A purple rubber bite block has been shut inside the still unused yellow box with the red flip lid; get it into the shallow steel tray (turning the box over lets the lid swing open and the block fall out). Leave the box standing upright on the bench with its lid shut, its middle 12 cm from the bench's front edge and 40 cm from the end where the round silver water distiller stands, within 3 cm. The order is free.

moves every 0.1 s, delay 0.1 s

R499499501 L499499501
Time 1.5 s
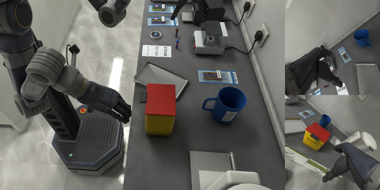C554 R479640333500600500600500493096t515488623i521606624m504606625r487607622l472604602e410650348 L549622426500600500400500507096t515512623i521394624m504394625r487393622l472396602e474627444

Rt500499499i500502499
Rt500492497i500509496m500505498r500503499
Rt499485492i500518490m500514492r500509495l499505497
Rt500480487i500521486m500516489r500516490l499511492
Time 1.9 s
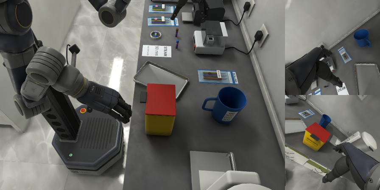C554 R479640333500600500600500493096t515484622i521608623m504609624r487608621l472604602e410650348 L549622426500600500400500507096t515512623i521394624m504394625r487393622l472396602e474627444

Rt500483487i500517488m500515488r500517488l498518484
Ri500510490m500509492l499514487
Rt500494494i500505494m500508493r500507494
Rt500498497r500506495l499504495
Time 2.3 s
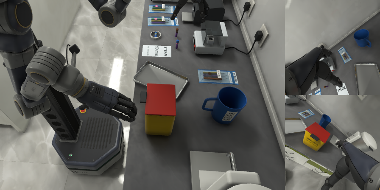C554 R479640333500600500600500493096t515465608i521628609m504626611r487626609l470622588e410650348 L549622426500600501400500507096t515512623i521394624m504394625r487393622l472396602e474627444

Rt500501500i500499500m500501499r500502498l500501499 Lt500499500i500501500m500501500r500501500
R500501501501500500500t500504504m500500501r500497503l501498503 L496501499499500499500t500491501i500509501m500509500r500509500l500507504
R502503501503500499500t500507505i500495503m500498501r500495504 L491503494499501496500t500489501i500513501m500512500r500512500l500509505
R506506500507501499500t500503503i500496503m500497503 L484507487499502493500t500485501i500514501m500512500r500512500l501509504
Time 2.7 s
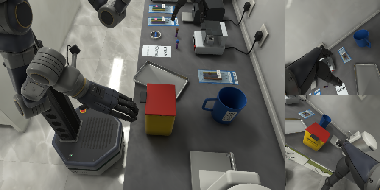C554 R480641333500600501600500493096t515466609i521628608m504629609r487627608l470622588e410650348 L549622426501600500400501507092t515507624i521400625m504399625r487398622l472399604e473627444

R510510498511501499500t500504503i500498502m500498501 L477510479498503490500t500487500i500512500m500512500r500512500l501510504
R514513497514501498500t500512507i500494503m500496502 L470514471496504486500t500487500i500512500m500512500r500512500l500508503
R517515497517501498500t500501501i500501500m500499500 L464516465495505483500t500487500i500511500m500512500r500512500l500513502
R518517498518501498500t500507504i500496503m500497502 L461518464496506483500t500487500i500512500m500512500r500512500l500513500
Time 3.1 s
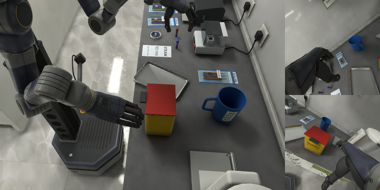C554 R485646333502598519600500492096t515475615i521622612m504625611r487625610l471620589e411650349 L539627414519598495403519512060t515491624i521417626m504414625r488414622l472411609e461638446

R518517497518501497500t500494497i500502500m500499502 L461518464496506483500t500490500i500511500m500512500r500512500l500510499
R519517498518501497500t500502501i500498501m500500501 L462519464495505482500t500492500i500506500m500505500r500505500l500508499
R519518498518501497500t500494497i500501500m500500501 L462519464495505482500t500498500i500504500m500505500r500505500
R519518497518502498500i500501500 L462519464495506483500t500498500m500503500r500503500
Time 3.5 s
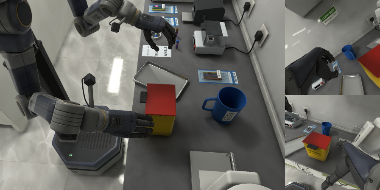C554 R494653332505588546600499491096t515474614i521623613m504624613r487625610l471620589e412650348 L523635398544589486413546518037t515479624i521428626m504426625r488425622l472425609e441649456

R519518497518502498500 L462520463495506483500t500496499i500505499
R519518498518501497500 L462520463495505482500t500501500i500501500m500501500
R518519498518501497500 L463519463495505482500t500499500i500499500m500501500
R518519498518502498500 L464519464495505483500t500501500
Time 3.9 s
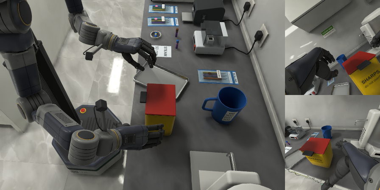C554 R503661331509572569599499489096t515470612i521624613m504624614r487625610l471620589e415649344 L507643381564573476430569521032t515477624i521431625m504429625r488428622l473427609e430653467

R519519498518502498500 L465518466496505483500i500499500
R519519498518502498500e510494485 L469515471496505485500
R518519498518502498500 L476512477496504488500
R516518499517501498500 L485507485497503492500
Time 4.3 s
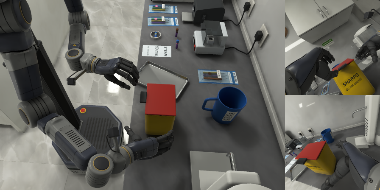C554 R512669331512549586599499486096t515469612i521624613m504624614r487625610l471620589e419647339 L493650366577554467450584521033t515477624i521429625m504429625r488429622l473427609e429653467

R515515500515501498500 L493502495
R511512500511502499500
R507508501507501499500
R503503501504501499500
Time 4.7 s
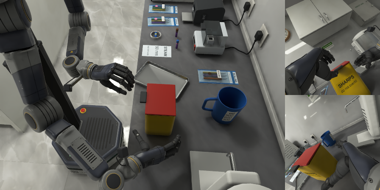C554 R518675330515530594599500485096t515469612i521624613m504624614r487625610l471620589e426644334 L490652363579550464455587520033t515477624i521429625m504429625r488429622l473427609e430652466

hold
hold
hold
R499500501
R498500502
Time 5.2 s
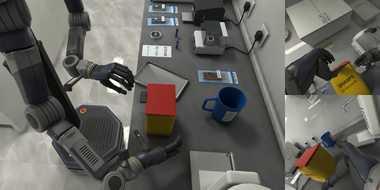C554 R519675330515527595599500484096t515469612i521624613m504624614r487625610l471620589e428643333 L490652363579550464454587520033t515477624i521429625m504429625r488429622l473427609e430653466

L499499502
R498499502
hold
hold
R499499502500499500500 L500500501
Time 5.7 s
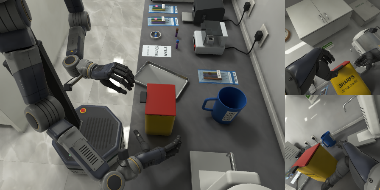C554 R519675331515528595599500484096t515469612i521624613m504624614r487625610l471620589e428644333 L490651363579550464454587520033t515477624i521429625m504429625r488429622l473427609e430653466

R500501505503499500500 L502502500499499498500
R501505509506500499500 L506506498498499495500
R501510515510500498500 L511511496497500491500
R502513520513500498500t500504502i500496503m500496503r500496503l501497503 L515514494495500489500
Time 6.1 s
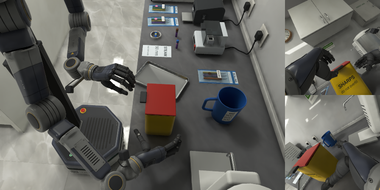C554 R519676332515523596599500485096t515469612i521624613m504624614r487625610l471620589e429644334 L492653363581547465457589519033t515477624i521429625m504429625r488429622l473427609e431652465

R502512523512500499500t500505503i500495503m500499501 L517513493495500490500
R501509523508500499500t500503501i500495503m500497502l501498502 L517509493496500492500
R500505519504500499500t500503502i500496503m500496504r500496503l500497503 L516505494497500494500
R500501514t500501501l500497503 L514502495498500495500t500497500i500504500m500503500r500504500l500503500
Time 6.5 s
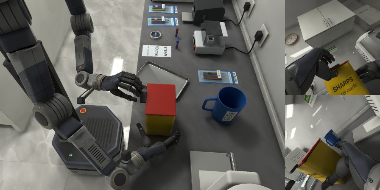C554 R520681342515506599599500485096t515473615i521619615m504622615r487621612l472618591e433644337 L500658359587532462471595513033t515477624i521429625m504429625r488429622l473427609e435651458

R499499508m500497502 L509500496499500497500t500496500i500503500m500501500
R499499503t500501500 L505499498t501487497i500507498m500504499r500503500
Rt500501501i500498501m500499500 L502499500500500499500t500498500i500502500m500501500
Rt500506502i500495502m500497501 Lt501491498i500506499m500504499
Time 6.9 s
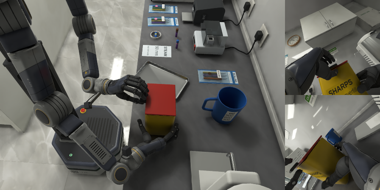C554 R520681345515505599599500485096t515475616i521617618m504618619r487618615l472615594e432646339 L505658357588527461476596511025t515472624i521433625m504431625r488432622l472430609e438649454

Rt500499500i501500500m500500501 Lt499506502i500497501m500499501
Rt501500500i500501499m500501500 Lt499504501m500499500
Rt500498500 Li500496501
hold
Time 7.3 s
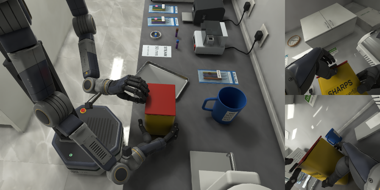C554 R521681345515505599599500485096t515477617i521616618m504617619r487618615l472615594e432646339 L505658357589526461476597511023t515472624i521434625m504433625r488432622l472430609e439649454

hold
L498500501m500501500
hold
hold
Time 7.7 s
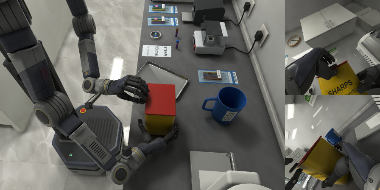C554 R521681345515505599599500485096t515476617i521617617m504618619r487618615l472615594e432646339 L505658357589526461476597511026t515473624i521432626m504432625r488432622l472430609e438649454

hold
Rt500506503i500496503m500494504r500495503l500495504 Lt500496500i500506499m500504500r500505500l500505500
hold
Rt500505502i500496503m500494503r500495503l500495504 Lt500496500i500506500m500504500r500505500l500505500
Ri500500499m500494503r500496503l500496503 Lt500496500i500504500m500504500r500505500l500505500
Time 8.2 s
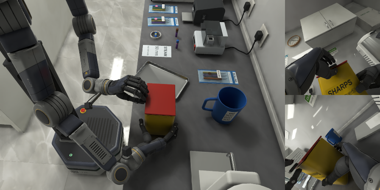C554 R521681345515505599599500485096t515481620i521614619m504613622r488614617l472611598e432646339 L505658357589526461476597511018t515470624i521437625m504436625r488436622l472434609e438649454

Rt500496498i500501499m500494503r500496503l500496503 Li500504500m500504500r500505500
Rm500495502r500495503l500493505 Lt500497500i500505500m500504500r500505500l500504500
Rt500504501i500496502r500494502l500496503 Lt500496500i500504500m500505500r500505500l500504500
Rt500519505i500489504m500494500 Lt500496500i500504500m500504500r500505500l500504500
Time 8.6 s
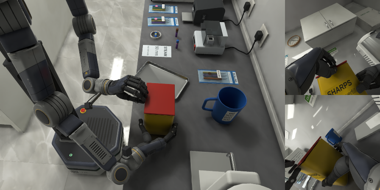C554 R521681345515505599599500485096t515478618i521615619m504608625r488609621l472604602e432646339 L505658357588526461476597511010t515467624i521442625m504441625r488442622l472439609e438649454

Rt501532506i500482506m500491501r500495501 Lt500496500i500502500m500505500r500505500l500504500
Rt501532504i500483504m500489501r500495501 Lt500495500i500500499m499500500r500503500l500504500
Rt501530504i499484505m500487502r500494502 Lt501492498i500504499m500501499r500502499l500505500
Rm500486502r500493502 Lt502480492i499511496m500505497r501504498
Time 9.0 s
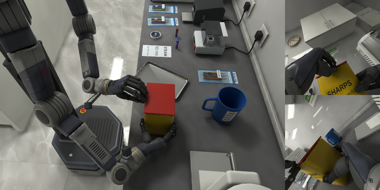C554 R520681345515505599599500485096t515488621i521609621m504607625r487608621l472602603e432645339 L504658357589526461476597511007t515465625i521443625m504443626r487445623l472444609e438649454

Rl500501500 Lt504469485i499517493m501509496r501507497
Rt500530503r501493502 Lt504468483i499518491m501510495
Lt504467483i498519491m501510495l501501500
Li496518492
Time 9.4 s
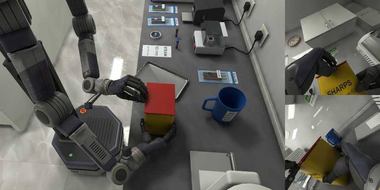C554 R520681345515505599599500485096t515488622i520610621m504607625r487608621l472603603e433645339 L505658357589526462477597511003t516463624i526446625m504445625r487446622l472447609e438649454

Rt499529503i500483504r500492502 Li492515493r501507497
Li492512494m500511495r502508496
hold
Lt510469485m501512495l501501500
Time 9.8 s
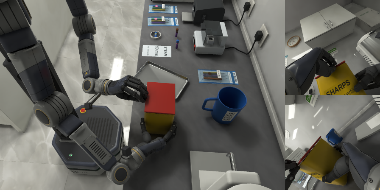C554 R520681345515505599599499485096t517488622i521610621m504608625r488608621l472603603e432646339 L504658356589526461477597512001t510461623i521448624m503444625r487445622l472447609e439649453

Rt497528502m500485501r500491502
Lt513468485i500514494r501507497l500501500
Lt514468484
Rt496526502i499481505m500483502
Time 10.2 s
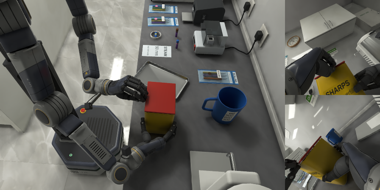C554 R520681345514505599599499486096t517489623i521611621m504609625r488610620l472603603e432646339 L505658356589526461477597512000t510462623i521449624m504444625r488445622l473448609e439649453

Li498512494r500507497l499502500
hold
hold
Rt495525502m501482502r501489503 Lt514467483l499500500
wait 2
L498497502
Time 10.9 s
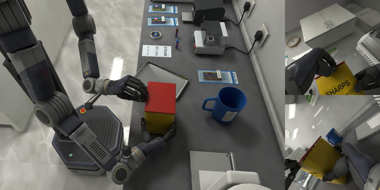C554 R520681346514505599599499486096t516489623i521611620m504610625r488610620l472603603e433645339 L505658357589526462477597512000t513462624i520450624m504444625r487445622l471448610e439649454

L497494502499500502500
L495490502i499511495l501501499
L493486502498500502500
Rt495524502i499480505r500488503 L491485503499501503500
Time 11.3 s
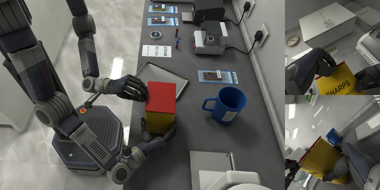C554 R520681346514505599599499486096t516489623i522611621m505609625r488610620l472603603e432646339 L505657357588527462476596512000t514462624i520449624m504444625r487445622l471448610e438650454

L491484503499501503500
L495482503499501504500
L500480502499500507500t511469483m500512493r501507497
Rt499524502i497482505r498487503 L508476502500500511500
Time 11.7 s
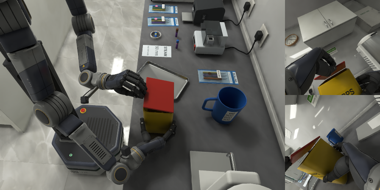C554 R520681346514505599599498486096t514488622i523610621m506609625r490610620l472603603e432646339 L504651357586532461471595512000t515461624i520448625m504444626r487445622l471448609e437650457

L512475501500500513500
L508482502499500509500
Lt510471485l501502499
L497495502
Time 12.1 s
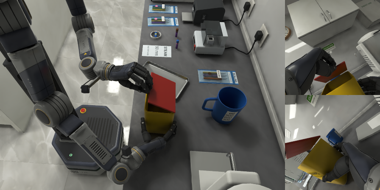C554 R520681346514505599599498486096t516488623i522611621m505609625r489609620l472603603e433645339 L508644357580545461456589514000t516460623i520448625m503444625r487446622l471448609e436650457

hold
L498494502498499501500
L507487501499499508500
L516479500500499515500t507478491i500510496m501509496r501505498l501501500
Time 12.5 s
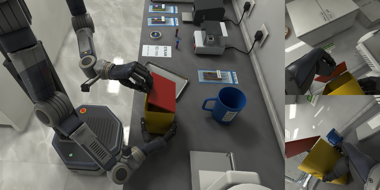C554 R520681346514505599599498486096t516488623i522611621m505609625r489609620l472603603e433645339 L509643357580546461455588514000t516460623i520448625m503444625r487446622l471448609e436650457

Rt496522502i498479505m500482502 L519476500500499517500t502492498i500503499m501503499r500502499l500501500e503494481
L518479501500499516500t500501500i500499500m500499500r500499500l500499500
L514485501500499513500t500502500i500498500m500498500r500498500
L510489502500499508500t500503500i499497500m500496500r500496500l500497500
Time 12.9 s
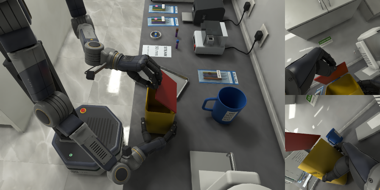C554 R520681345514505599599499486096t517489623i521611621m504609625r488609620l472603603e433645339 L516636356567564462436575515001t516462624i520447625m503444626r487445622l470447609e438648450

L505494503499499504500t500503500i499496500m500496500r500495500l500495500
Rt495522502r501487503 Lt500512500i500486500m500489500r500489500l501484500
Lt499519499i501478499m500487499r501485500l501480500
Lt499515500i502483500m501488500l501486500
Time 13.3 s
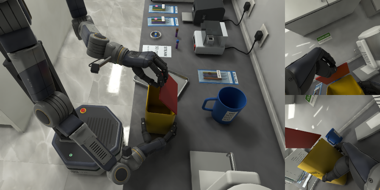C554 R520681345515505599599500485096t517489623i520611621m504609625r487609621l472603603e433645339 L518634356562569462430570514013t516467624i519441625m503438625r487439622l470440609e440647447

Lt500507500i501492500r501491500l501491500
Li501500501r500496500
L498498501l501497500
L496495503501500500500
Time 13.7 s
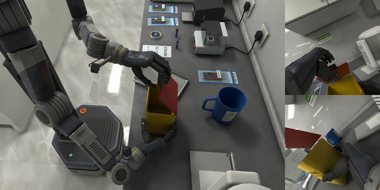C554 R520681345515505599599500485096t517489623i520611621m504609625r487609621l472603603e432645339 L518634356562569462430570514041t515481624i521425625m504426625r488426622l472424610e440647447

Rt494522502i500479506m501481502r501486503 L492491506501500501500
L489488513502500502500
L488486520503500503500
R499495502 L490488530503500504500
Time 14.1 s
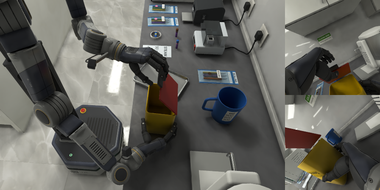C554 R520681345515505599599500485096t516489623i521611621m504609625r487609621l472603603e432645339 L516631358561571464429569515040t515481624i521425626m504426625r487425622l472423610e439647448

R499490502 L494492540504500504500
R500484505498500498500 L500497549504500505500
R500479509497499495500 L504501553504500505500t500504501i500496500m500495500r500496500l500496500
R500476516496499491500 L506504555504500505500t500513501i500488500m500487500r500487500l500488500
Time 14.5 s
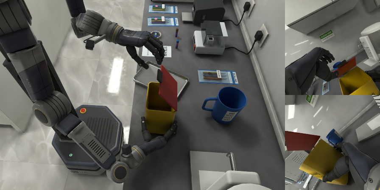C554 R521678346515506599599499485096t515488623i521611621m504609625r487609621l472603603e430647341 L513628375556577468425563519040t515481624i521425626m504426625r487425622l472423610e436650455

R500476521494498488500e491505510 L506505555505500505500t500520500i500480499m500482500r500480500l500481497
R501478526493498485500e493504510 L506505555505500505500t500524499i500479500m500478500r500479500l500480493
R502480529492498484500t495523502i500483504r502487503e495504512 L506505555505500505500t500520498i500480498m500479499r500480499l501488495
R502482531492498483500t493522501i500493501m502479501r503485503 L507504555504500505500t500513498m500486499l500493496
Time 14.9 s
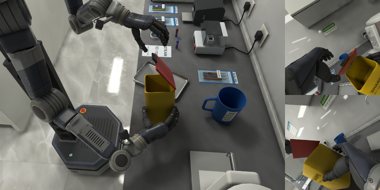C554 R521668354514512598597481488096t517490623i521602624m503609625r486608621l472603603e426649346 L516630399549583473420555524077t515499625i521406626m504408626r487406622l472405607e431652466

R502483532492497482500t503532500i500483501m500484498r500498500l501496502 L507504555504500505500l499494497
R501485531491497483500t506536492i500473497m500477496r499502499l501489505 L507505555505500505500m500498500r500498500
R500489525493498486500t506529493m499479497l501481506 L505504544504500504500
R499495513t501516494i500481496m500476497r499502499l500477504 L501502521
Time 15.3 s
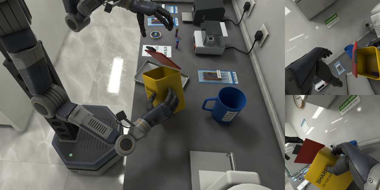C554 R523661367515521597589455496040t514526625i521579627m505583625r488597623l472599605e425650351 L520632423543588479416547527096t515512623i521394624m504394625r487394621l472396603e427653471

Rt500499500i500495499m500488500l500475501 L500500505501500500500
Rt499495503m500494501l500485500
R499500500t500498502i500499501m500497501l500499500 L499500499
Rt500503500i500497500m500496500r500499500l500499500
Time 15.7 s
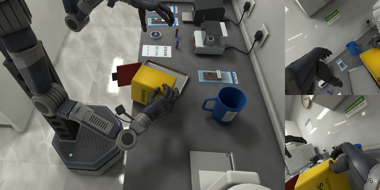C554 R523660370515523596587450498010t516538620i521564623m505563624r487598622l473570609e425651352 L520633429542589480416546528096t515512623i521394624m504394625r487393622l472396602e426653471

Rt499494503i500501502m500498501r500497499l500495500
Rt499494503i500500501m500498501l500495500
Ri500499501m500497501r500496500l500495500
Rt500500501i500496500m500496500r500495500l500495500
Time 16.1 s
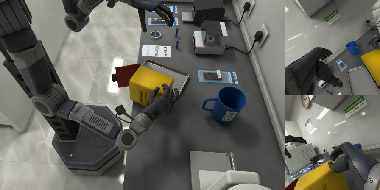C554 R523660370515523596587450498013t515534623i521564625m504560625r487596621l473567609e425651352 L520633429542589480416546528096t515512623i521394624m504394625r487393622l472396602e426653471

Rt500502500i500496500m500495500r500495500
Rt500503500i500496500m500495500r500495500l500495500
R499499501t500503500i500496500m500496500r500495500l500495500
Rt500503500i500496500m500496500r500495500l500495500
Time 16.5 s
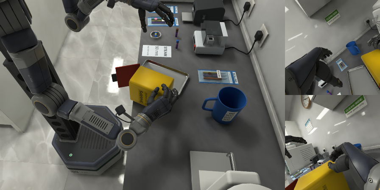C554 R523660370515523596587450498008t515534624i521559625m504554625r487590621l473562609e425651352 L520633428542589480416546528096t515512623i521394624m504394625r487393622l472396602e426653471

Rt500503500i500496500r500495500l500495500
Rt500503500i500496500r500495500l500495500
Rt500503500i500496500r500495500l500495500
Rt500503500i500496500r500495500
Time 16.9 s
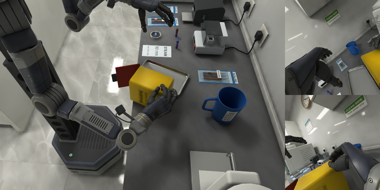C554 R523660370515523596587450498000t515537624i521554625m504550625r487584622l473556609e425651352 L520633428542589480416546528096t515512623i521394624m504394625r487393622l472396602e426653471

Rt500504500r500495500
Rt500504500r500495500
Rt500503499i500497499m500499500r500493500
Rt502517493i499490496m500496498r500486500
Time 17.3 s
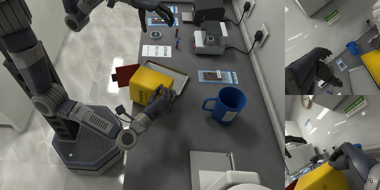C554 R523660370515523596587450498000t515540625i521552626m504550625r487578622l473553609e425651352 L520633428542589480416546528096t515512623i521394624m504394625r487393622l472396602e426653471

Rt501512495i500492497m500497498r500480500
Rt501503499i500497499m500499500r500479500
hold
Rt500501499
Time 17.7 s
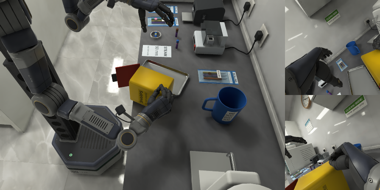C554 R523660370515523596587450498000t515542624i521551626m504550625r487558622l473553609e425651352 L520633428542589480416546528096t515512623i521394624m504394625r487393622l472396602e426653471

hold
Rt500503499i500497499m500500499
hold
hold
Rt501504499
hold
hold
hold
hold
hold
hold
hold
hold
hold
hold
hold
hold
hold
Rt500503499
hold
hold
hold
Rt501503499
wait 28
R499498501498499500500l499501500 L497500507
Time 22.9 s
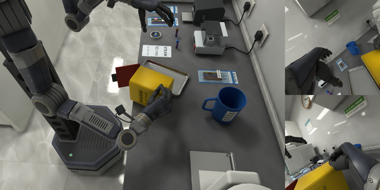C554 R523660370515523596587450498000t515541624i522551626m504550625r487554623l473553609e425651352 L520633428542589480416546528096t515512623i521394624m504394625r487393622l472396602e426653471

R499495501495498499500t499487503i501513503m499516504r499513502l497510502 L495501515501500501500
R498490502492497498500t499457501i503544500m499548501r495544500l493542498 L493502526502500502500
R498487502489496497500t500436492i501564491m500568490r499566490l497561484 L490503536503500503500
R498485504485494496500t498444487i499556485l500550481 L487504545503500504500
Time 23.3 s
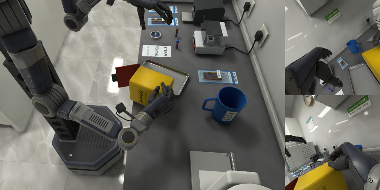C554 R522658371513529595586449504023t514528626i523565628m503567628r486568625l469566612e425650351 L519634435540590482415544529096t515512623i521394624m504394625r487393622l472396602e424653472

R497486506483493496500t498466487i497531487r504528489l504528482 L486504550503500504500
R497490507483493495500t499485492i498514492m500512494r503511494l504508493 L487504547503501504500
R496494508483493495500t502494496m500506497r501506496l502504496 L488504541503501504500
R496497509483493495500l500504496 L491503529503500503500
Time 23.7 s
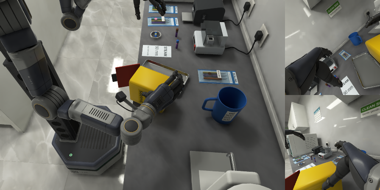C554 R522653372507551586581447525096t513472614i521620614m504621616r487621613l470617593e427649347 L513636455535593486413538531096t515512623i521394624m504394625r487393622l472396602e419653473

R495499510483493496500 L494501518
R495499511483493496500 L497500509
R495499511483493495500
R494499511483493495500
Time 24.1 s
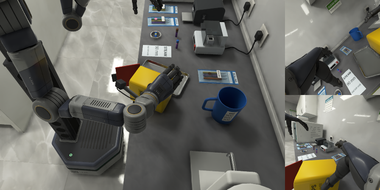C554 R520654376502571570574452547096t515469612i521623613m504624614r487625610l471620589e429648344 L511637464532594488412535532096t515512623i521394624m504394625r487393622l472396602e419653472

R494500511483493495500e504496491
R495500511483493495500
R495500510483493496500
R495501510483493496500
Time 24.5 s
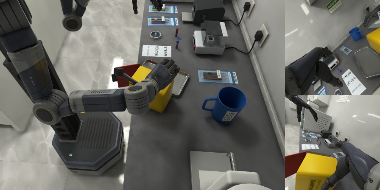C554 R518655380501587549564462566096t515469612i521623613m504625614r487625610l470620589e431647341 L511637464532594488412534532096t515512623i521394624m504394625r487393622l472396602e420653472

R495502510483493495500
R494504511483493495500
R495505510483494495500
R496505509485494496500
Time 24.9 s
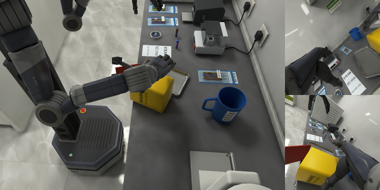C554 R516656383504597525554477581096t515469612i521623613m504625614r487625610l470620589e434645339 L511637464532594488412534532096t515512623i521394624m504394625r487393622l472396602e420653472

R496504507487495497500
R496503505491496498500
R498502503494498498500
R499501501497499499500
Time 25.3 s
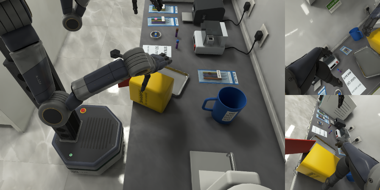C554 R515658385507600506547491588096t515469612i521623613m504625614r487625610l470621589e436644338 L511637464532594488412534532096t515512623i521394624m504394625r487393622l472396602e420653472

hold
hold
hold
hold
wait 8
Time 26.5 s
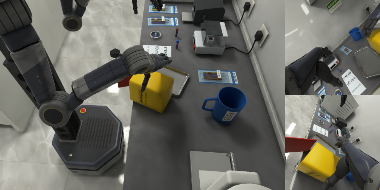C554 R515659386508600504546493588096t515469612i521623613m504625614r487625610l470621589e437644338 L511637464532594488412534532096t515512623i521394624m504394625r487393622l472396602e420653472

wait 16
R499502500
R499507500
R499513501
R499517501t500504503i500496503m500496503r500496503l501497503
R498518501t500503502i500498501m500498501
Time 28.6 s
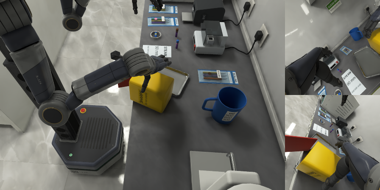C554 R515662386508600504546493588096t515469612i521623613m504625614r487625610l470621589e435645339 L511637464532594488412534532096t515512623i521394624m504394625r487393622l472396602e420653472

R499517500t500510505i500494503m500496501r500494505l501495505e492503503
R499514500t500503502i500496503m500495503e494502502
R499509500e496502502
R499504500e498501501
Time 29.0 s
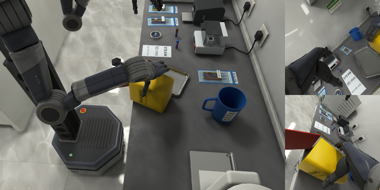C554 R515670386508600504546493588096t515476616i521618616m504620616r487619615l472616594e432646341 L511637464532594488412534532096t515512623i521394624m504394625r487393622l472396602e419653472

Rt500501500
Ri500498501r500497501l500497502
Rt500502501i500496502m500499500r500495503l500495504
Rt500502501i500494503m500498501r500494503l500495504
Rt500503502m500497502r500495503l500496503
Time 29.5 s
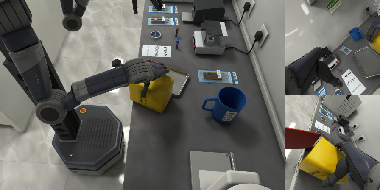C554 R515671386508600504546493588096t515477616i521617617m504617618r487616616l472612596e432646342 L511637464532594488412534532096t515512623i521394624m504394625r487393622l472396602e419653472

Rr500496502l500497502
Rt500503501i500496502m500498501r500497502l500497502
Rt500503501i500495502m500498501r500497502
Rt500504501i500495502m500497501l500498502
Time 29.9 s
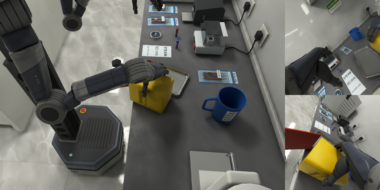C554 R515670386508600504546493588096t515480618i521614619m504614620r487611619l472608600e432646342 L511637464532594488412534532096t515512623i521394624m504394625r487393622l472396602e419653472

Rt500504502i500495503r500498501
Rt500505502i500495503m500497501
Rt500505502i500494503m500498501r500498501l500499501
Rt500506502i500491504m500497502r500497501l500499501
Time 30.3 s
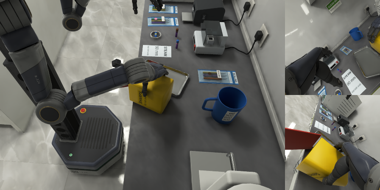C554 R515670386508600504546493588096t515484620i521613620m504611621r487609621l472605602e432646342 L511637464532594488412534532096t515512623i521394624m504394625r487393622l472396602e419653472

Ri500490504m500497502
Rt500506501i500489504
Rt500507502i500487505m500497501r500496501
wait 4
Rt499509501i500486504
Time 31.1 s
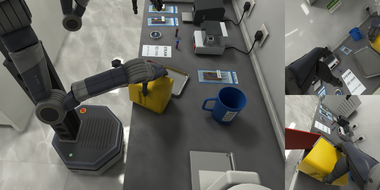C554 R515670386508600504546493588096t516487621i521613620m504609623r487608621l472603603e432646341 L511637464532594488412534532096t515512623i521394624m504394625r487393622l472396602e419653472

hold
Rt498510502i500485505
Rt498510502m500496501r500495501
hold
Rt498513503i500485505
hold
Rt498515503i500483506m500495501
Rt498517503
hold
Rt499518503i499480506
Rt499519503i499479506m500494501
hold
Rt499521503i500479506m500493501r501494502
Rt499523503i500479506
hold
Rt499525503i499478506m500492501r500492502
hold
Rt499526503i499476506
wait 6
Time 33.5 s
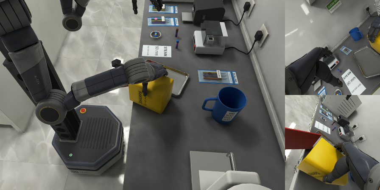C554 R515670386508600504546493588096t515489622i520613620m504609623r487609621l472603603e432646341 L511637464532594488412534532096t515512623i521394624m504394625r487393622l472396602e419653472

Rt497524502m501490501r501490503
hold
hold
Ri500473507r501487503
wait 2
Rt495522501i500474507
hold
Ri500473507m501487501
hold
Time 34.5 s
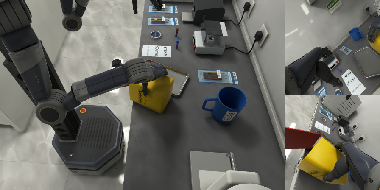C554 R515670386507600504546493588096t516490623i520614620m504611623r487611620l472603603e432646341 L511637464532594488412534532096t515512623i521394624m504394625r487393622l472396602e419653472

hold
hold
Rt494521501i500472507m500487502r501486504
hold
hold
Rt494520501i501474507m501487502r501484504
hold
Ri501473508
Ri500472508
hold
hold
Ri500470508
hold
hold
hold
hold
hold
hold
hold
hold
Ri500469508r501483504
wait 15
Rt495521501m500488501r501482504
hold
hold
hold
hold
hold
hold
hold
hold
hold
hold
hold
hold
R499499500500500500500i500468507r501483504
R500495499501500501500
R502487498502501504500i500469507
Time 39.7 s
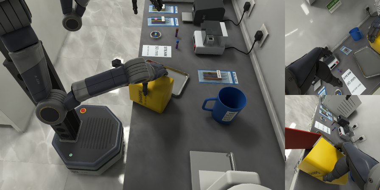C554 R515670386507600504546493588096t516490623i521614620m504611623r487611620l472603603e432646341 L511637464532594488412534532096t515512623i521394624m504394625r487393622l472396602e419653472

R502480497504501506500m501488502r502482504l499502499
R503476498508500505500
R504476500512501504500
R504479504515502501500i500471507r501483504l500499500
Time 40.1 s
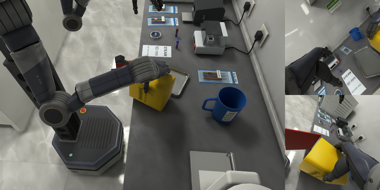C554 R516663385500599511547490587096t515490623i521613620m504611623r488610620l472604602e437643337 L511637464532594488412534532096t515512623i521394624m504394625r487393622l472396602e419653472

R504483507516502498500
R504487508517503496500
R504489509518504495500
R503491510518503495500
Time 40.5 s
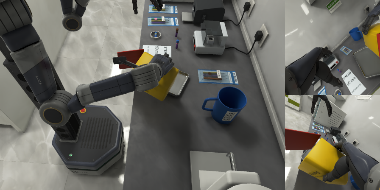C554 R519656388502594535550469581096t515490623i521613620m504610623r488610620l472603602e436644339 L511637464532594488412534532096t515512623i521394624m504394625r487393622l472396602e419653472

R503492510518503495500
R504493511518503495500
R503496512518503495500
R503499512518503495500
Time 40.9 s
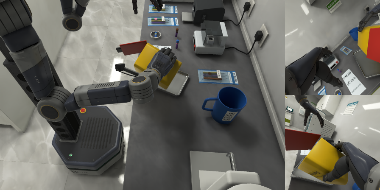C554 R521652394511580559550445567096t515490623i521613620m504610623r488610620l472603602e432648346 L511637464532594488412534532096t515512623i521394624m504394625r487393622l472396602e419653472

R504501512518503495500
R504503513518503495500
R503505513517503495500
R502506512516503496500
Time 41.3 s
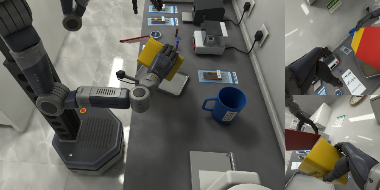C554 R524652400520560577548425546096t515490623i521613620m504610623r488610620l472603602e428650352 L511637464532594488412534532096t515512623i521394624m504394625r487393622l472396602e419653472

R502505511514502496500i500470507m502489501
R502504508510502497500
R501502504506502499500
R499500502503501499500
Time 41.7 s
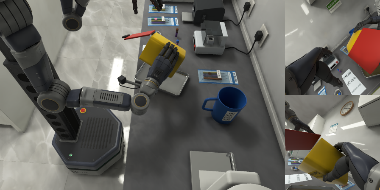C554 R525654405526543587545415529096t515490623i521613620m505610623r488611620l472603602e427651356 L511637464532594488412534532096t515512623i521394624m504394625r487393622l472396602e419653472

hold
hold
hold
R499499499
hold
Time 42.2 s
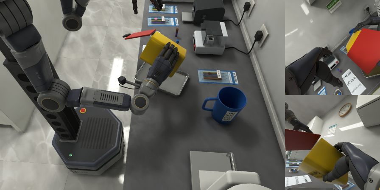C554 R526654405527540588544414526096t515490623i521613620m505610623r488611620l472603602e427651356 L511637464532594488412534532096t515512623i521394624m504394625r487393622l472396602e419653472

hold
R499498500501500500500
hold
R498499500
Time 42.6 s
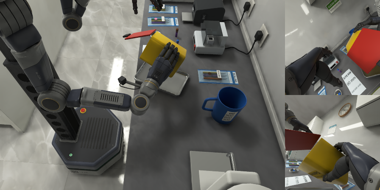C554 R526654405526540588544414526096t515490623i521613620m505610623r488611620l472603602e427651356 L511637464532594488412534532096t515512623i521394624m504394625r487393622l472396602e419653472

hold
Rt496521501i499469507r501484504
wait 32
Rt497521501r500484504
hold
hold
hold
hold
R499498500500500498500
R499498500499500495500
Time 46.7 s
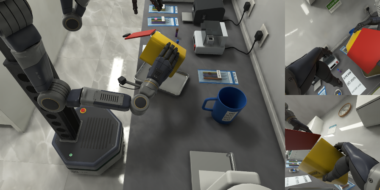C554 R526654405527540588544414526096t516490623i521613620m505610623r487610620l472603602e427651356 L511637464532594488412534532096t515512623i521394624m504394625r487393622l472396602e419653472

R499498500497500491500
R499498500495500488500
R499498500494499485500
R498498500494499483500e505498494
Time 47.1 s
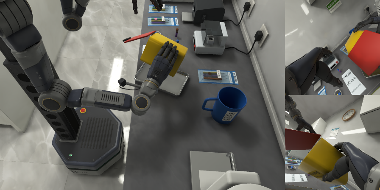C554 R526654405532541585531410532096t516490623i521613620m505610623r487610620l472603602e428651356 L511637464532594488412534532096t515512623i521394624m504394625r487393622l472396602e419653472

R498499500494500483500
R499499500494500482500
R499499500493500482500
R499499500493500482500
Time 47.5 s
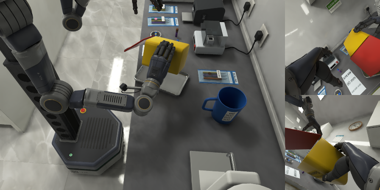C554 R526654405543540581506409541096t517490623i521613620m505610623r487610621l472603602e430650354 L511637464532594488412534532096t515512623i521394624m504394625r487393622l472396602e419653472

R499499500493500482500
R499500500494500483500
R499500500494500483500t494522501m501488501r501485504
R499499500494500483500
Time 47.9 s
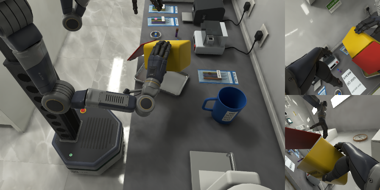C554 R527654405553536577483416551096t517490623i521613620m505610623r487610621l472603602e432650354 L511637464532594488412534532096t515512623i521394624m504394625r487393622l472396602e419653472

R499497500494500483500
R499494500494500484500
R499491500494500485500
R498489500495500486500e501499495
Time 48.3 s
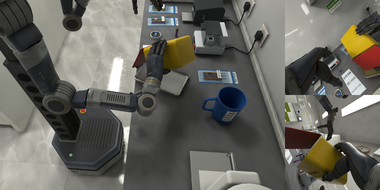C554 R528653405561529574463428559096t517490623i521613620m505610623r488610621l472603602e433650353 L511637464532594488412534532096t515512623i521394624m504394625r487393622l472396602e419653472

R498488500495500486500
R498488500495500486500
R497488500495500486500
R497490501495500487500t492522501i500470507m502488502r502484504
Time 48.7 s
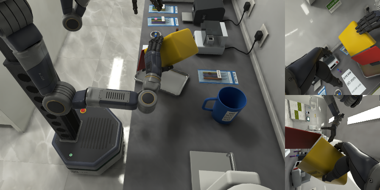C554 R527648405567522571450443565096t517490623i521613620m505610623r488610621l472603602e434649352 L511637464532594488412534532096t515512623i521394624m504394625r487393622l472396602e420653472

R497492501496500488500
R497493501497500490500
R498495500498500493500
R498497500499500495500
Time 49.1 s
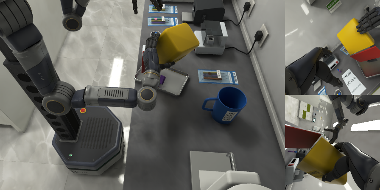C554 R527644405570515570441456568096t517490623i522613620m506610624r489610621l472603602e433649352 L511637464532594488412534532096t515512623i521394624m504394625r487393622l472396602e420653472

R498498500499500497500
hold
hold
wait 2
R499499500
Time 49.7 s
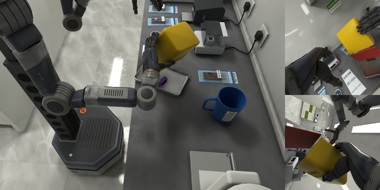C554 R527644405570514570440459569096t517490623i522613620m506610624r489610621l472603602e433649352 L511637464532594488412534532096t515512623i521394624m504394625r487393622l472396602e420653472

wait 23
R499498500502500502500
R500497500503500505500
R500497500504500510500
R501496499506500514500
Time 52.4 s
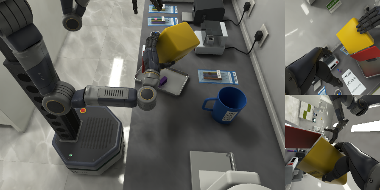C554 R527644405569515570442455568096t517490623i522613620m506610624r489610621l472603602e433649352 L511637464532594488412534532096t515512623i521394624m504394625r487393622l472396602e420653472

R501496499507500516500
R501496498507500517500
R500498495508501517500
R500500491508502516500
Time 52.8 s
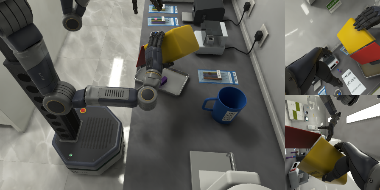C554 R528643404564525572455436562096t517490623i522613620m506610624r489610621l472603602e434649352 L511637464532594488412534532096t515512623i521394624m504394625r487393622l472396602e420653472

R498503486508503516500
R497506483508503517500
R497507482508504517500e491501499
R497507481508504516500e491501499
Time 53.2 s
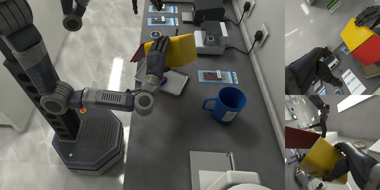C554 R528645399560533573476420555096t516490623i522613620m506610624r489610621l472603602e431650353 L511637464532594488412534532096t515512623i521394624m504394625r487393622l472396602e420653472

R496506478508504516500
R496505475509505516500
R495503472509506515500
R494503469509506514500
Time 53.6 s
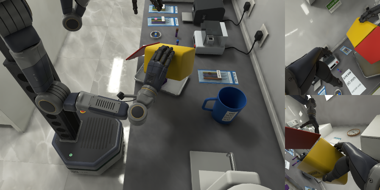C554 R526648389556538574501411545096t516490623i522613620m506610624r489610621l472603602e427651354 L511637464532594488412534532096t515512623i521394624m504394625r487393622l472396602e419653472

R493502468510506514500
R493502467510507515500
R493502466510507515500
R493503466510507514500t494522501i500470507m500488501r500484504
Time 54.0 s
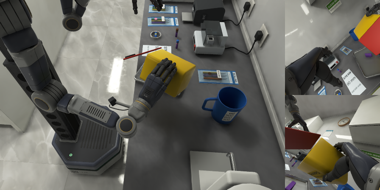C554 R524650375554540574526408530096t516490623i522613620m506610624r489611621l472603602e422652357 L511637464532594488412534532096t515512623i521394624m504394625r487393622l472396602e419653472

R492504465511507513500
R492504463511507513500
R491504462512507512500
R491505463512508512500
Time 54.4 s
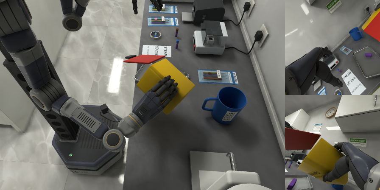C554 R521652359554540575548413512096t515490623i522613620m505610624r488611621l472603602e421652358 L511637464532594488412534532096t515512623i521394624m504394625r487393622l472396602e419653472

R491505463512508512500
R491505463512507512500t496522501i499470507
R491506464513507512500
R492508466513507511500e498499492
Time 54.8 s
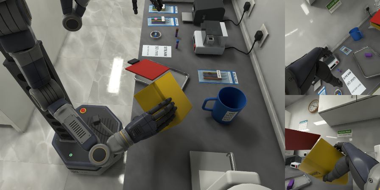C554 R517655342555536575564423490096t515490623i522613620m505610623r488611621l472603602e420652357 L511637464532594488412534532096t515512623i521394624m504394625r487393622l472396602e419653472

R492508467514507510500
R491509466514507510500
R491509467514507510500
R491509469514506510500
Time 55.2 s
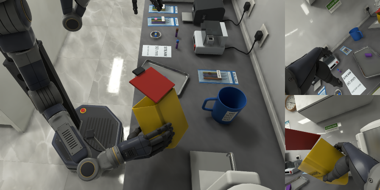C554 R514659326558529576573440468096t515490623i522613620m504610623r488611621l472603602e420652354 L511637464532594488412534532096t515512623i521394624m504394625r487393622l472396602e420653472

R492511471515506510500
R493513474515506510500t497521501m501487502r501482504l499503499
R493514477515505509500
R493515479516504509500r500483504l500499501
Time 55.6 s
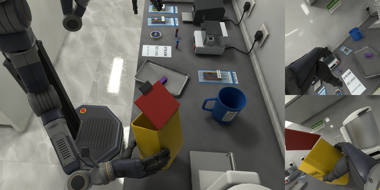C554 R511664313561522576577461449096t515490623i522613620m504610623r488611621l472604602e420651350 L511637464532594488412534532096t515512623i521394624m504394625r487393622l472396602e420653472

R494517482516504509500
R495519484516504508500
R496521489515503507500r501483504l500502499
R497521493512502506500
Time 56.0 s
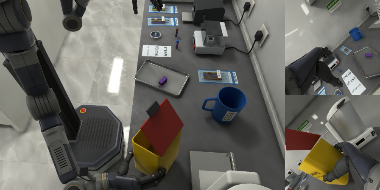C554 R509672304564511576577486438096t515490623i521613620m504610624r487611620l472604602e421649345 L511637464532594488412534532096t515512623i521394624m504394625r487393622l472396602e420653472

R498518497508501504500
R499514499504500502500i499470507r501484504l500498501
R499509501
R499505501t497515502i500479506m501491501r500490503l500499501
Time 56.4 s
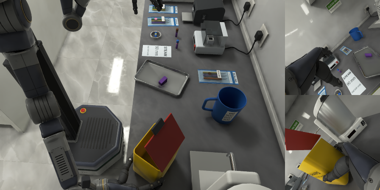C554 R508680302564505576576500436096t515490623i521613620m504610624r488611620l472605602e423648341 L511637464532594488412534532096t515512623i521394624m504394625r487393622l472396602e420653472

Rt499505501i500493503m500497501r500496501l500501499
R499501502500500501500t499499500i500501500m500501500r500501500l500503498
Rt499498500i500501499m500502499r500502499l500504497
Rt499497500i500501499m500503498r500503498l500505497
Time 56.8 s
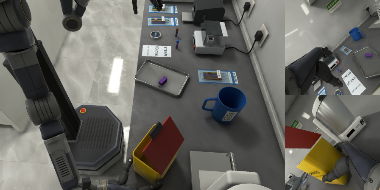C554 R508682302564505576576499436096t516489623i521616619m504612624r488612620l472605602e424647340 L511637464532594488412534532096t515512623i521394624m504394625r487393622l472396602e420653472

Rt500499500i500502498m500504497r500503497l500505497
Rt501491495i500509492m500510492r500509493l500509492
Rt501484488i500515486m500510491r500511490l500509492
Rt503484489i500511491m500509493r500507494l500505495
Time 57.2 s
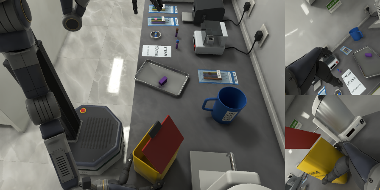C554 R508682302564505576577500436096t515482621i521619616m505617620r488617616l472612597e423647341 L511637464532594488412534532096t515512623i521394624m504394625r487393622l472396602e420653472

Rt499494495i500503498m499502498r500502498l499504496
Rt499501500i500495504m500499501l499503497
Ri500493506
Ri500494505m500499501
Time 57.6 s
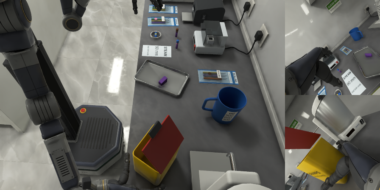C554 R508682302564505576576500436096t516470612i521628609m504624614r488624611l472616593e423647341 L511637464532594488412534532096t515512623i521394624m504394625r487393622l472396602e420653472

hold
Rl500501499
hold
hold
hold
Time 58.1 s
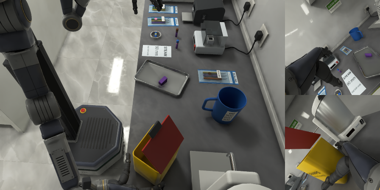C554 R508682302564505576576500436096t515471613i521622614m504623615r488623611l472618591e423647341 L511637464532594488412534532096t515512623i521394624m504394625r487393622l472396602e420653472

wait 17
R497494498498500501500e495500499
R495489495496500502500e492501501
R494480493494499505500e490502505
R494470493491499507500
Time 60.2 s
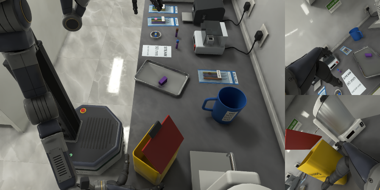C554 R507679300564510576577500436096t515471613i521622614m504623615r488623611l472618591e421648341 L511637464532594488412534532096t515512623i521394624m504394625r487393622l472396602e420653472

R496461497488499509500
R500457503486498510500
R503454506485498511500
R504453508485498511500
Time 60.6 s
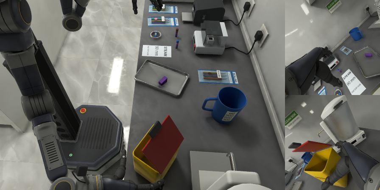C554 R506663299559533573578499437096t515471613i521622614m504623615r488623611l472618591e417649345 L511637464532594488412534532096t515512623i521394624m504394625r487393622l472396602e420653472

R505453509485498511500
R504454509485498511500e499493481
R502457515486498511500
R498463523487498510500
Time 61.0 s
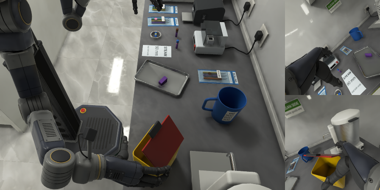C554 R508644303549559564580499440096t515471613i521622614m504623615r488623611l472618591e417648341 L511637464532594488412534532096t515512623i521394624m504394625r487393622l472396602e420653472

R493473534490498508500
R486485539492498506500
R479500536495499504500
R475513530498499502500
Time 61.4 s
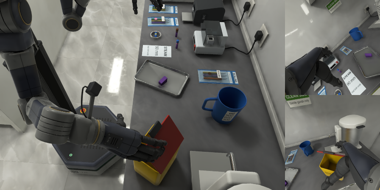C554 R504636316540573555581500441096t515471613i521622614m504623615r488623611l472618591e416648341 L511637464532594488412534532096t515512623i521394624m504394625r487393622l472396602e420653472

R476524523
R479531517500499500500l500501499
R484533511
R489532508
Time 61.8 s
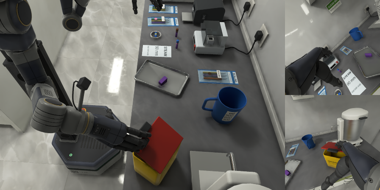C554 R494647326539574554581500442096t515471613i521622614m504623615r488624611l471619591e414653362 L511637464532594488412534532096t515512623i521394624m504394625r487393622l472396602e420653472

R493527504r500499501
R496522502
R498520502
R499519501r496495503
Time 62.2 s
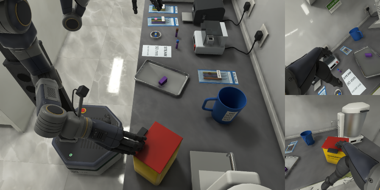C554 R491657327541575553581497442096t515471613i521622614m505623615r493627608l471620590e416652375 L510637464532594488412535532096t515512623i521394624m504394625r487393622l472396602e420653472

R500516501l500499501
Rr492491506
Rm497498501r491490507
Rm496497502r491489507l500497503
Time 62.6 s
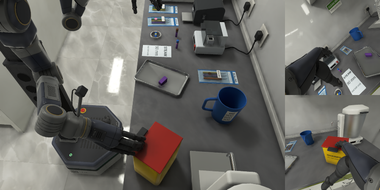C554 R491658327542576550581493442096t515471613i521622614m507624614r495628607l472621588e416652379 L510637465532594488412535532096t515512623i521394624m504394625r487393622l472396602e419653472

R501512500r490487508l499496504
Rm495497502r489486508
Rr488486508
Rm494497501r488485509l499496504
Rm494497501r487484509
Rm493497501r487483509
Rr486482509
Rr486481509
Rm494497501r485480510l498497503
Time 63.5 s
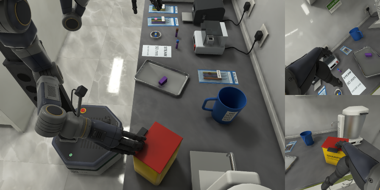C554 R491658327543576549581491442096t515471613i521622614m505622615r493627608l472619591e416652379 L510637465532594488412535532096t515512623i521394624m504394625r487393622l472396602e420653472

Rm494497501r485479510
Rr485478510
Rr485478510
Rr484477510
Rr484476510
Rr484475510l500498502
Rm496499501r484475510
Rm496499500r483474510
Rr483473510l500499501
R500513500r483472510
R500508500m498500500
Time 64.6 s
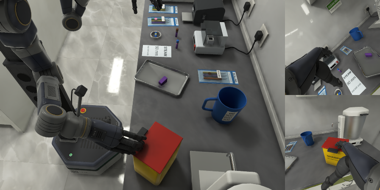C554 R491658327544576549581490443096t515471613i521622614m503621615r491626609l471618592e416652379 L510637465532594488412535532096t515512623i521394624m504394625r487393622l472396602e420653472

R500501500m501501500r482471510l500499500
R499488498r483471510l501501499
R496476497
R492464495l501500500 L499499499
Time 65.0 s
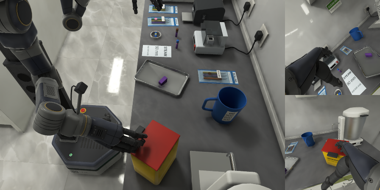C554 R492652327541575551582495443096t515471613i521622614m503622615r480607618l470618592e416653375 L511637465532594488412534532096t515512623i521394624m504394625r487393622l472396602e420653472

R488454495r500504499l503501499
R484456495r508519494l502501498
R483463495r510520493
R487474497r508515494l502501499
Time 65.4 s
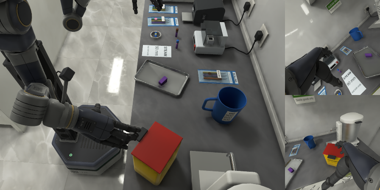C554 R486635324539575554581500442096t514472614i521622614m504622615r482610617l468618592e415652359 L511637464532594488412534532096t515512623i521394624m504394625r487393622l472396602e420653472

R492484498r505509496l502502498
R496493499
Rr500502499
hold
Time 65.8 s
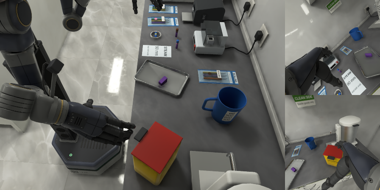C554 R483629323539574555581500442096t514472613i521622614m504622615r488623611l471619591e414651351 L511637464532594488412534532096t515512623i521394624m504394625r487393622l472396602e420653472

Rt501500500
hold
hold
hold
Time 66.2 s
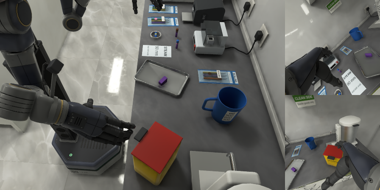C554 R483629324539574555581500442096t515472614i521622614m504622615r487622611l471619590e414651351 L511637464532594488412534532096t515512623i521394624m504394625r487393622l472396602e420653472

hold
hold
hold
hold
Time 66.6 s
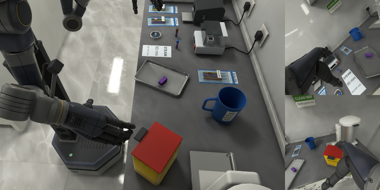C554 R483629323539574555581500442096t515472614i521622614m504622615r487622611l471619590e414651351 L511637464532594488412534532096t515512623i521394624m504394625r487393622l472396602e420653472

hold
hold
hold
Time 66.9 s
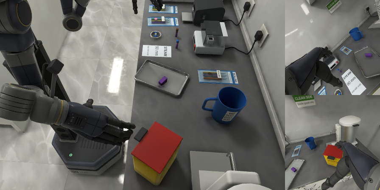C554 R483629323539574555581500442096t515472614i521622614m504622615r487622611l471619590e414651351 L511637464532594488412534532096t515512623i521394624m504394625r487393622l472396602e420653472

hold
hold
hold
hold
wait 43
done
